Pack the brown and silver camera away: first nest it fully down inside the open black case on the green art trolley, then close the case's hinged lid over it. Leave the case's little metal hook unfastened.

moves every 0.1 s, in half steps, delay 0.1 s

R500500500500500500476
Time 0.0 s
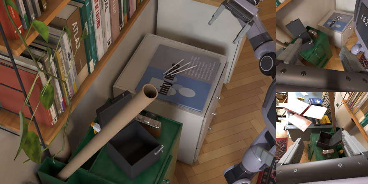C550 R577705489440549437420463547094e614735568 L602728390464549579590540515094e659752311

R489514504500504498500
R471538510499508496500
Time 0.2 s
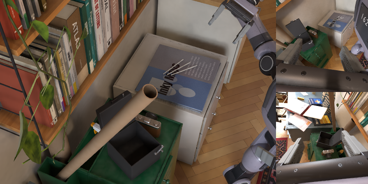C550 R577705489440549437420463548094e614735568 L602728390464549579590540515094e659752311

R455560517497512493500
R444574521497516493500
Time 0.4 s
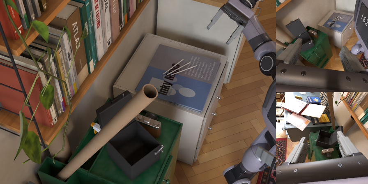C550 R573710490438549439421465551070e612738568 L602728390464549579590540515094e659752311

R441584518497520493500
R441586516498520491500
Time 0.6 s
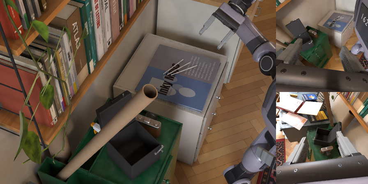C550 R567719493436550442424468556070e609747567 L602728390464549579590540515094e659752311

R442586512498520491500
R445588509498520491500
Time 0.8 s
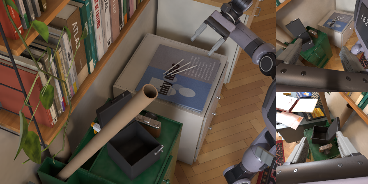C550 R561728494433552446427471562070e605756565 L602728390464549579590540515094e659752311

R446588505498520491500
R446588503498520491500e511560488
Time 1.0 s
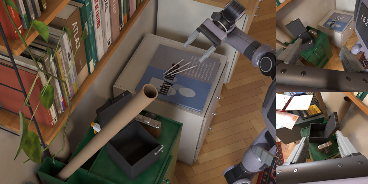C550 R555738495431553451431474568070e603765563 L602728390464549579590540515094e659752311

R449588499498524489500e514544493
R453586498497530487500e515524499
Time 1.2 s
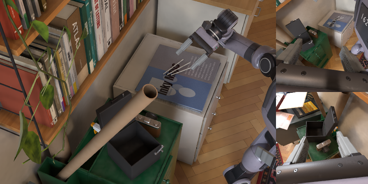C550 R549747495429555455436477573070e604772561 L602728390464549579590540515094e659752311

R456582497495538485500e509496506
R458580493494546480500e497462514
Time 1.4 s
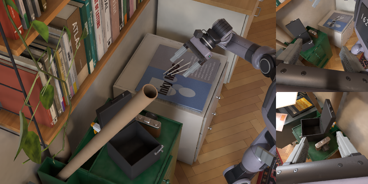C550 R544757495428558463444481581070e605775561 L602728390464549579590540515094e659752311

R467564493495540485500e493444515
R478542495496528489500
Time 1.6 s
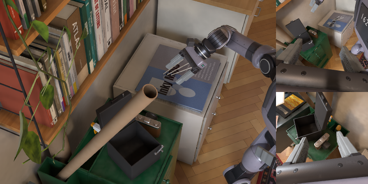C550 R540765494427563474457487590070e605772562 L602728390464549579590540515094e659752311

R486526497497518493500e496442511
R488522498497516493500e496438509
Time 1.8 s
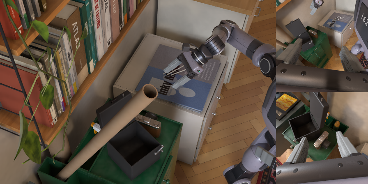C550 R538769493427566480465489593070e605766563 L602728390464549579590540515094e659752311

R490524498497516493500e491456502
R490524500497516493500e480506490
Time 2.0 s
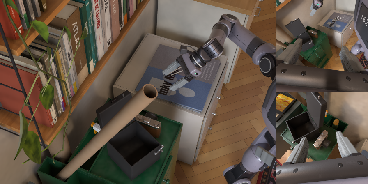C550 R536772493428567484470491595070e604759565 L602728390464549579590540515094e659752311

R486534497496520491500e463552472
R476558489495532487500e442582445
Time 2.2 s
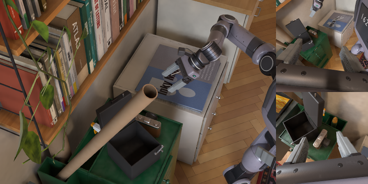C550 R535775493428569488476493597070e602759564 L602729390464549579590540515094e659752311

R471576482494544480500
R470584475492548478500
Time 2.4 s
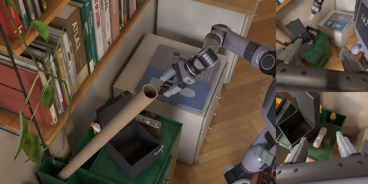C550 R532782491431573495489496599070e596767558 L602728390464549579590540515094e659752311

R473584474492548478500e448544428
R475584472494548480500e454514439
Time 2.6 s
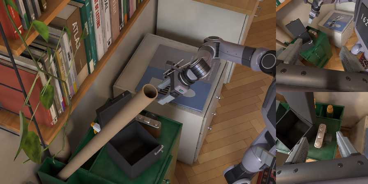C550 R529791489438578505507499600070e589776549 L602728390464549579590540515094e659752311

R479576473495546483500e458502446
R485562476495536485500e468500457
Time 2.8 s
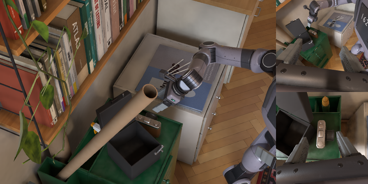C550 R526800486446583514525500597070e584778542 L602728390464549579590540515094e659752311

R489542483496524489500e480500471
R495520493497512495500e491498486
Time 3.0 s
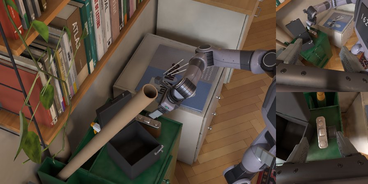C550 R525806483452586519537500593070e580778537 L602729390464549579590540515094e659752311

hold
hold
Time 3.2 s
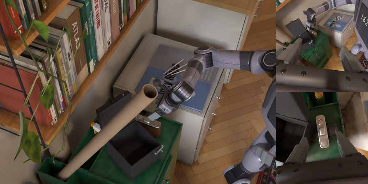C550 R524807483454587520540500592070e579778535 L602728390464549579590540515094e659752311

hold
R502528498497498493500e502494509
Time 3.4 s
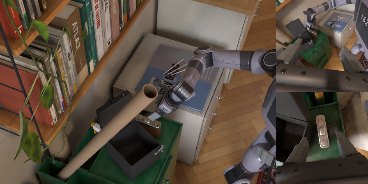C550 R524807483454587520540500592070e579778535 L602728390464549579590540515094e659752311

R505558497495498487500e504498509
R504570499493500484500
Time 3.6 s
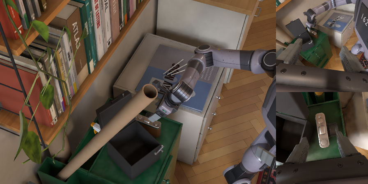C550 R525811483457588519540500592070e579777536 L602728390464549579590540515094e659752311

R505570497495500487500
R503562496495498493500
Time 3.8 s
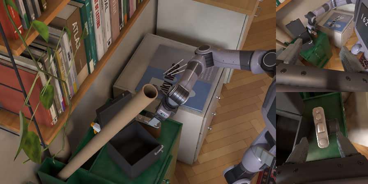C550 R525819482462591517540500592070e580778536 L602728390464549579590540515094e659752311

R500554500498498498500
R498546502
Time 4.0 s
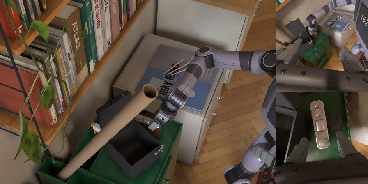C550 R525826482464592515539500592070e581781536 L602728390464549579590540515094e659752311

R498538500
R500522502
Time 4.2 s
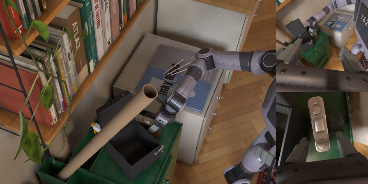C550 R525830482464592515539500592070e582782536 L602728390464549579590540515094e659752311

R500506500
hold
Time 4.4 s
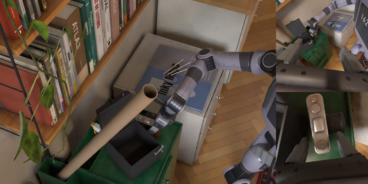C550 R525832482464592515539500592070e582783536 L602728390464549579590540515094e659752311

R500498500500500500460
R500500500500500500460
R500500500500500500460
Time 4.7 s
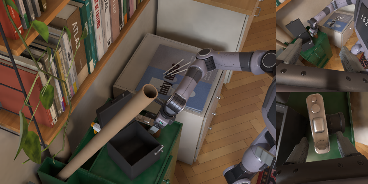C550 R525832482464592515539500592070e582783536 L602728390464549579590540515094e659752311

hold
R500500500500500500466
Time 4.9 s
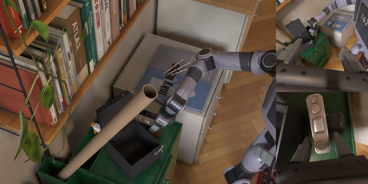C550 R525832482464592515539500592040e582783536 L602728390464549579590540515094e659752311

hold
hold
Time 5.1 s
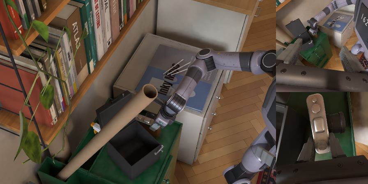C550 R525832482464592515539500592036e582783536 L602728390464549579590540515094e659752311

hold
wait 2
R506476501500502502500
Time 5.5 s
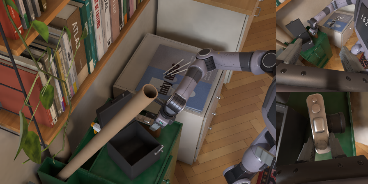C550 R525832482464592515539500592036e582783536 L602728390464549579590540515094e659752311

R513452499
R519422490501498506500
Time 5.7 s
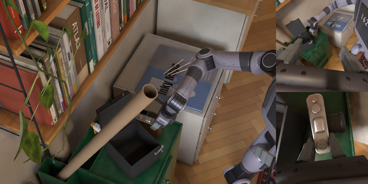C550 R526830482464592515540500592036e582783536 L602729390465549579590540515094e659752311

R530406482503492507500
R536398475503490507500
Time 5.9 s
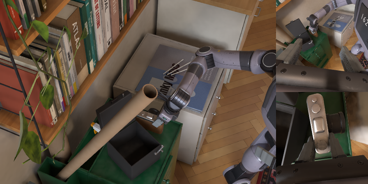C550 R529821481463592515538500592036e581781537 L602728390464549579590540515094e659752311

R534402473502488509500e478458495
R525412468502488509500e473442494
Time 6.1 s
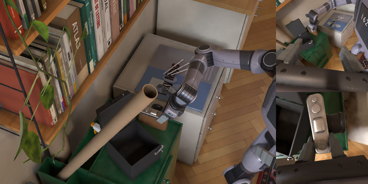C550 R533811478460591514535500594036e580778537 L602728390465549579590540515094e659752311

R512424470503488507500e472442488
R498444469503480505500e480456490
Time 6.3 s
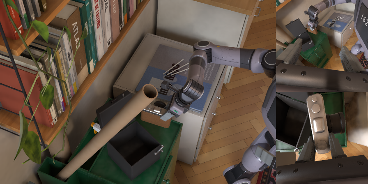C550 R535802475457589513530500595036e577772536 L602728390465549579590540515094e659752311

R488464471502468502500e489470494
R478478471502460500500e496484501
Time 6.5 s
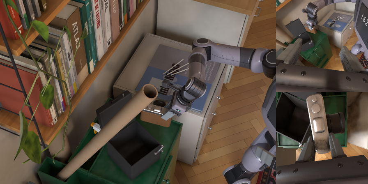C550 R534797472456589510521500598036e575767535 L602728390465549580590540515094e659752311

R471486471500456498500e498492500
R466492468500452498500e497494495
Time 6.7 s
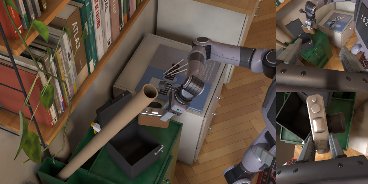C550 R532795469455589503505499600036e574765535 L602728390464549579590540515094e659752311

R460496469502452498500e495492495
R456500468502452498500e492496488
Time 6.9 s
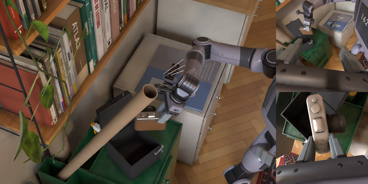C550 R528795465457590495487499599036e574765534 L602728390464549579590540515094e659752311

R456502466500452498500
R456502466500452498500
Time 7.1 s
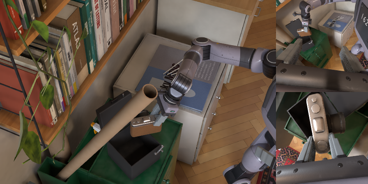C550 R523796462461591488469499595036e573764533 L602729390464549579590540515094e659752311

R456502468500454498500
R460502469500458498500
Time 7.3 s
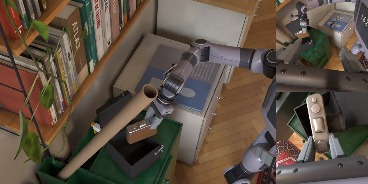C550 R518796458465592481452500588036e572764531 L602728390464549579590540515094e659752311

R467500475500464500500
R481498486500478502500
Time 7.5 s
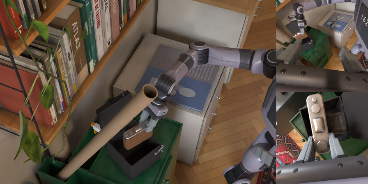C550 R514797455470592477440500580036e570764527 L602728390464549579590540515094e659752311

hold
hold
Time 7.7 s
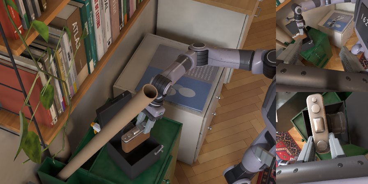C550 R512797454471592475435500576036e569764525 L602728390464549579590540515094e659752311

hold
R500518498
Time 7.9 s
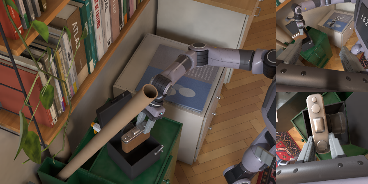C550 R512797454471592475435500576036e569764525 L602728390464549579590540515094e659752311

R500540498
R500558500500500502500
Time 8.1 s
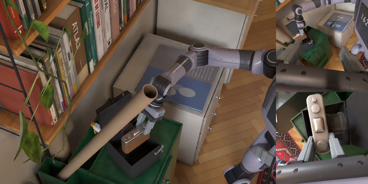C550 R512800454471592475435500576036e569765525 L602728390464549579590540515094e659752311

R500564502
R500570502
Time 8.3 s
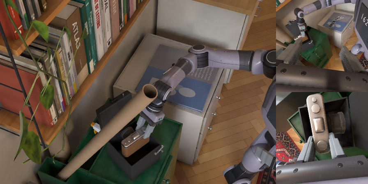C550 R512807454470592475435500576036e570767525 L602728390465549579590540515094e659752311

R500570500
R500568498
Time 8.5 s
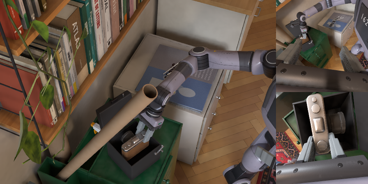C550 R512815454470592475435500576036e571771526 L602728390464549579590540515094e659752311

R502562500
R500548500
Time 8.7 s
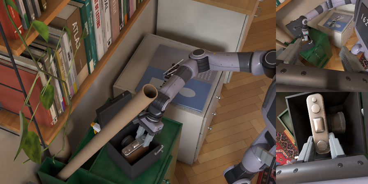C550 R512823454471592474435500576036e572774525 L602728390464549579590540515094e659752311

R500532500
R500522500
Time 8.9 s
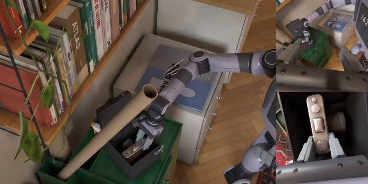C550 R512828454470592474435500576036e573776525 L602728390464549579590540515094e659752311

R502516500
R502506500
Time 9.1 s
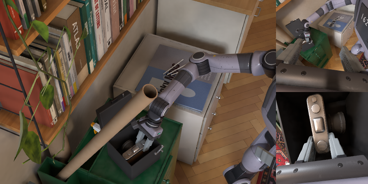C550 R512831454470592474435500576036e573777524 L602728390464549579590540515094e659752311

hold
hold
R500498500
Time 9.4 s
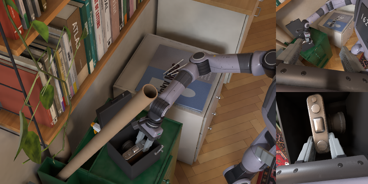C550 R512831454470592474435500576036e573777525 L602728390464549579590540515094e659752311

hold
R500498500500500502500
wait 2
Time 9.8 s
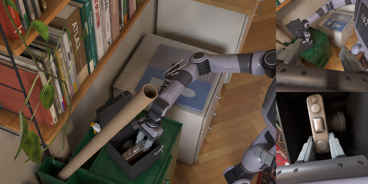C550 R512831454470592474435500576036e573777525 L602729390464549579590540515094e659752311

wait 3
R500500500500500500518
hold
hold
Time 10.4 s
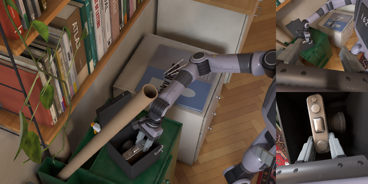C550 R512831454470592474435500576036e573777524 L602728390464549579590540515094e659752311

hold
hold
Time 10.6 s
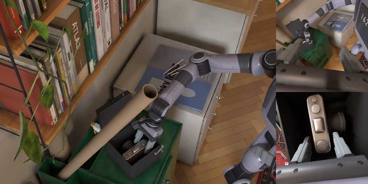C550 R512831454470592474435500576054e573777525 L602728390464549579590540515094e659752311

hold
R502474502
R504446503
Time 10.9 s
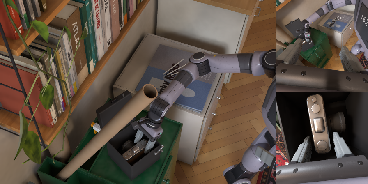C550 R512831454470592475435500576054e573777525 L602728390464549579590540515094e659752311

R501420504506500501500
R498406508516500503516
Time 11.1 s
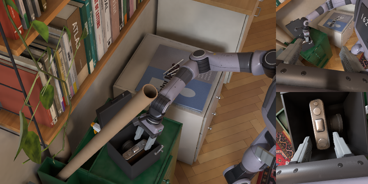C550 R512823454470592475435499576054e573775526 L602728390464549579590540515094e659752311

R487400512522502505500
R479400514525504505500
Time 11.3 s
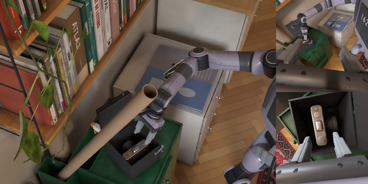C550 R512812455468593481435493575054e571771525 L602728390464549579590540515094e659752311

R470402516529504508500
R466404517529502508500
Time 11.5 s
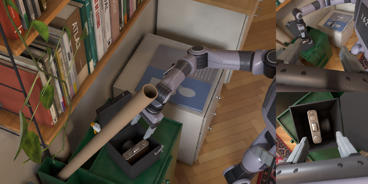C550 R509801457465593491436484575070e568766522 L602728390464549579590540515094e659752311

R461406522531502509500
R453410529531504509500
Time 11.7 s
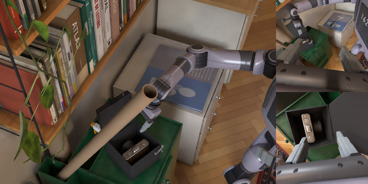C550 R505791459462593502438473573070e566759517 L602728390464549579590540515094e659752311

R445424537527504508500
R442440543523502507500
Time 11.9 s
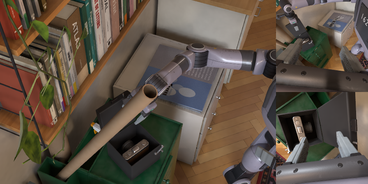C550 R499781462460591513440463571070e564753512 L602728390464549579590540515094e659752311

R448460542517502506500
R460476533509502504500
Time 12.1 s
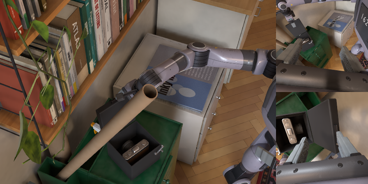C550 R493776467458588520441456568070e564748508 L602728390464549579590540515094e659752311

R478490518505500503500
hold
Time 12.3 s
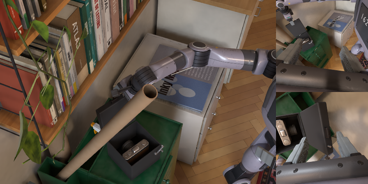C550 R489774471457587523442454567070e563746506 L602728390464549579590540515094e659752311

hold
hold
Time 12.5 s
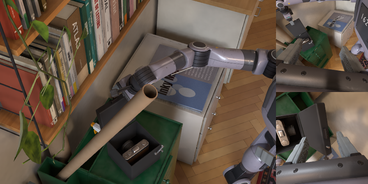C550 R489774471457587524442453566070e563745506 L602728390464549579590540515094e659752311

R489516502
R480532506500502500500
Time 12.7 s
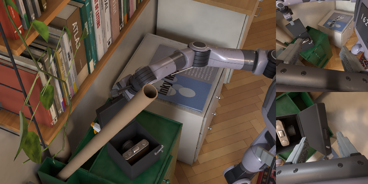C550 R489774471456587523442453566070e563746506 L602728390464549579590540515094e659752311

R478544510
R477548512500500500492
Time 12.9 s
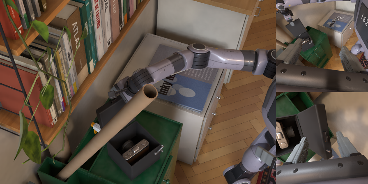C550 R486778471457587524443453567070e563747505 L602728390464549579590540515094e659752311

R479544510
R487534505500500500481
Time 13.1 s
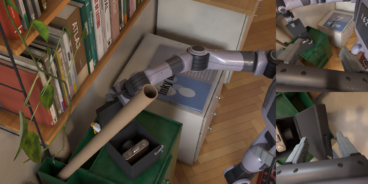C550 R484783473457587524442453567070e563749504 L602728390464549579590540515094e659752311

R502514492
R519498477500500500475
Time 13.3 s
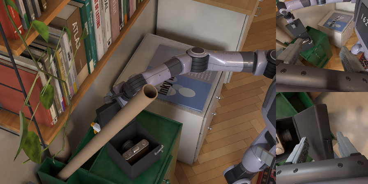C550 R483786473457587524442453567061e563750503 L602728390464549579590540515094e659752311

R533490460
R541494451500500500497
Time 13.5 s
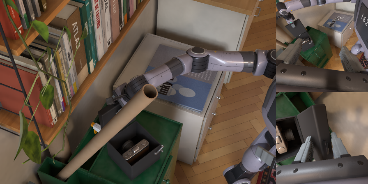C550 R485785470457587524443453567045e563750503 L602728390464549579590540515094e659752311

R548500445502500500500
R553508442504502501511
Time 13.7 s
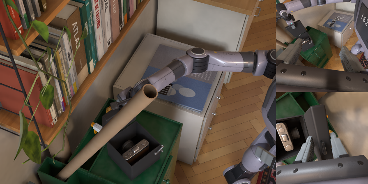C550 R490785464456587524443453567042e563750503 L602729390464549579590540515094e659752311

R551520441511502506500
R549528443518502510500
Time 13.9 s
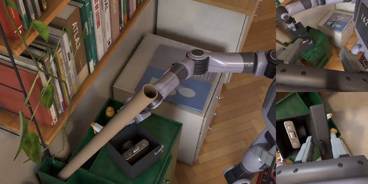C550 R496786458456586527444450566042e563751501 L602728390464549579590540515094e659752311

R548538447520502512500
R545544450519502514500e503512458
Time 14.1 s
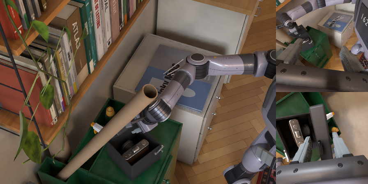C550 R501789452452581533446443562053e563753497 L602728390465549579590540515094e659752311

R538548457520502512500e506506454
R530544463518502512500e506500452
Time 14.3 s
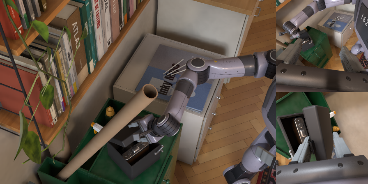C550 R506795447448576539450436558053e563755493 L602728390464549579590540515094e659752311

R527550469516502510500e509506457
R524552474514502509500e510510455
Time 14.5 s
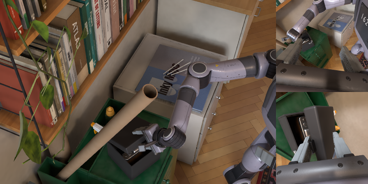C550 R509800443445571545454430554053e564755487 L602729390464549579590540515094e659752311

R519548479511502506500e510514461
R513540486507502506500
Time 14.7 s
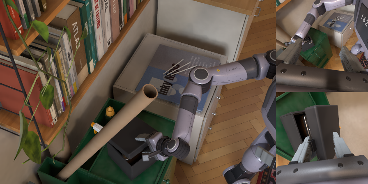C550 R512806440443566549456426550053e565756482 L602728390464549579590540515094e659752311

R510532490
R508522493
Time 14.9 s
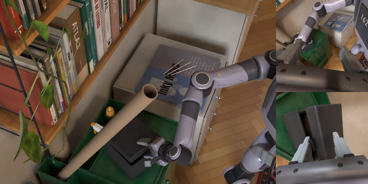C550 R513810439442564551458424549053e566758479 L602728390464549579590540515094e659752311

R503514495500500500500
R501510496
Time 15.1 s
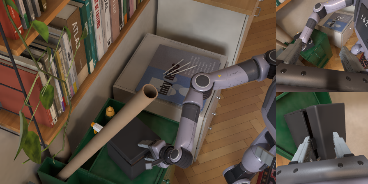C550 R513812438443564551458424549053e566760478 L602728390464549579590540515094e659752311

R500508498
R502506500
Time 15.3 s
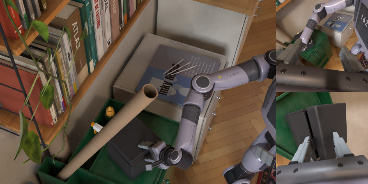C550 R514813438443564551458424549053e567760477 L602728390464549579590540515094e659752311

R502504500
R500504500
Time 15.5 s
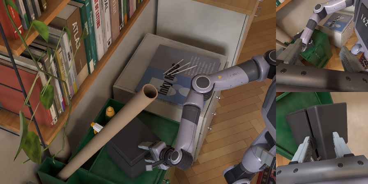C550 R514813438442564551458424549053e567761477 L602728390464549579590540515094e659752311

R500506498
R500506498
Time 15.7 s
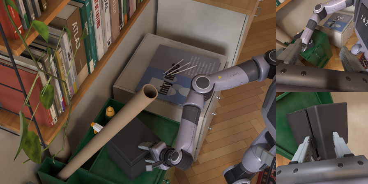C550 R514814438443564551458424549053e567761477 L602728390464549579590540515094e659752311

R500504500
R500504500
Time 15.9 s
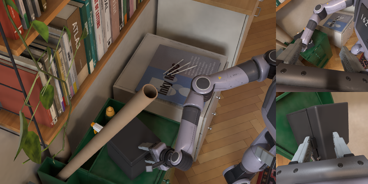C550 R514815438443564551458424549053e567761477 L602728390464549579590540515094e659752311

R500506500
hold
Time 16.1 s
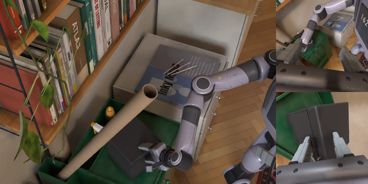C550 R514815438442564551458424549053e567761477 L602728390464549579590540515094e659752311

R502502498
hold
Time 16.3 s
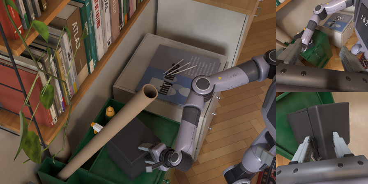C550 R514815438442564551458424549053e567762476 L602728390464549579590540515094e659752311

hold
hold
R516490483498500498500
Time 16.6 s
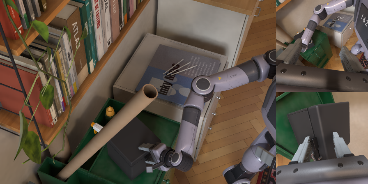C550 R514816438442564551458424549053e567762476 L602728390464549579590540515094e659752311

R532476464497498495540
R542454456490498488540
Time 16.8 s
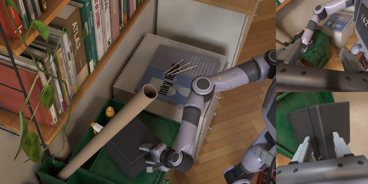C550 R515815436443565551458424550053e567761476 L602728390464549579590540515094e659752311

R541438460485500483540
R536428465482502480540e498452502
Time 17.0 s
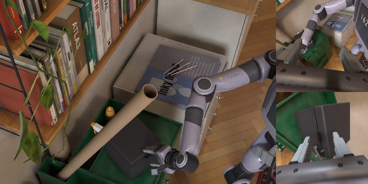C550 R520810431445569548454427551053e568759474 L602728390464549580590540515094e659752311

R533430468482500480514e498438498 Le502500498
R528444475487500485500e501440496
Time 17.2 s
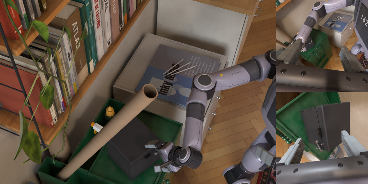C550 R524802427451575543449435556093e567754474 L602728390465549580590540515094e659752311

R520460482490500488500e503456496
R510478490e502474498
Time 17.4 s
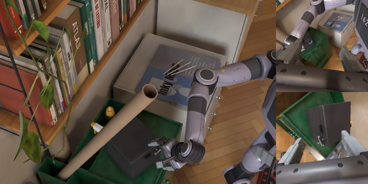C550 R527796425455580539446441559093e567747474 L602729390464549579590540515094e659752311

hold
hold
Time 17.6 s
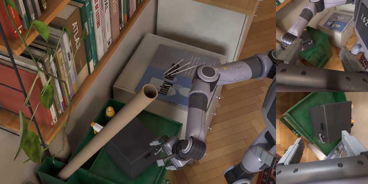C550 R528793423458583537444444561094e567744474 L602728390465549580590540515094e659752311

hold
hold
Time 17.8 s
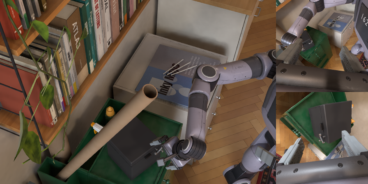C550 R528793423458583537444444561094e567744474 L602728390464549579590540515094e659752311

hold
hold
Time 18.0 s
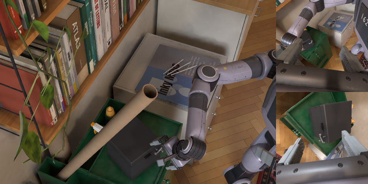C550 R528793423458583537444444561094e567744474 L602728390464549579590540515094e659752311

hold
hold
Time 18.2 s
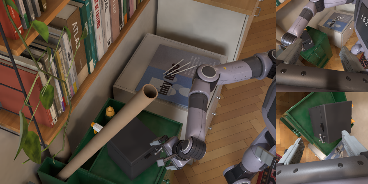C550 R528793423458583537444444561094e567744474 L602728390464549579590540515094e659752311

hold
hold
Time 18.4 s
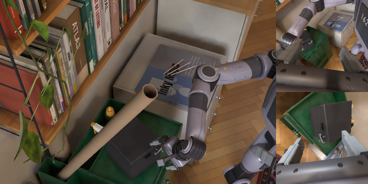C550 R528793423458583537444444561094e567744474 L602728390464549579590540515094e659752311

done
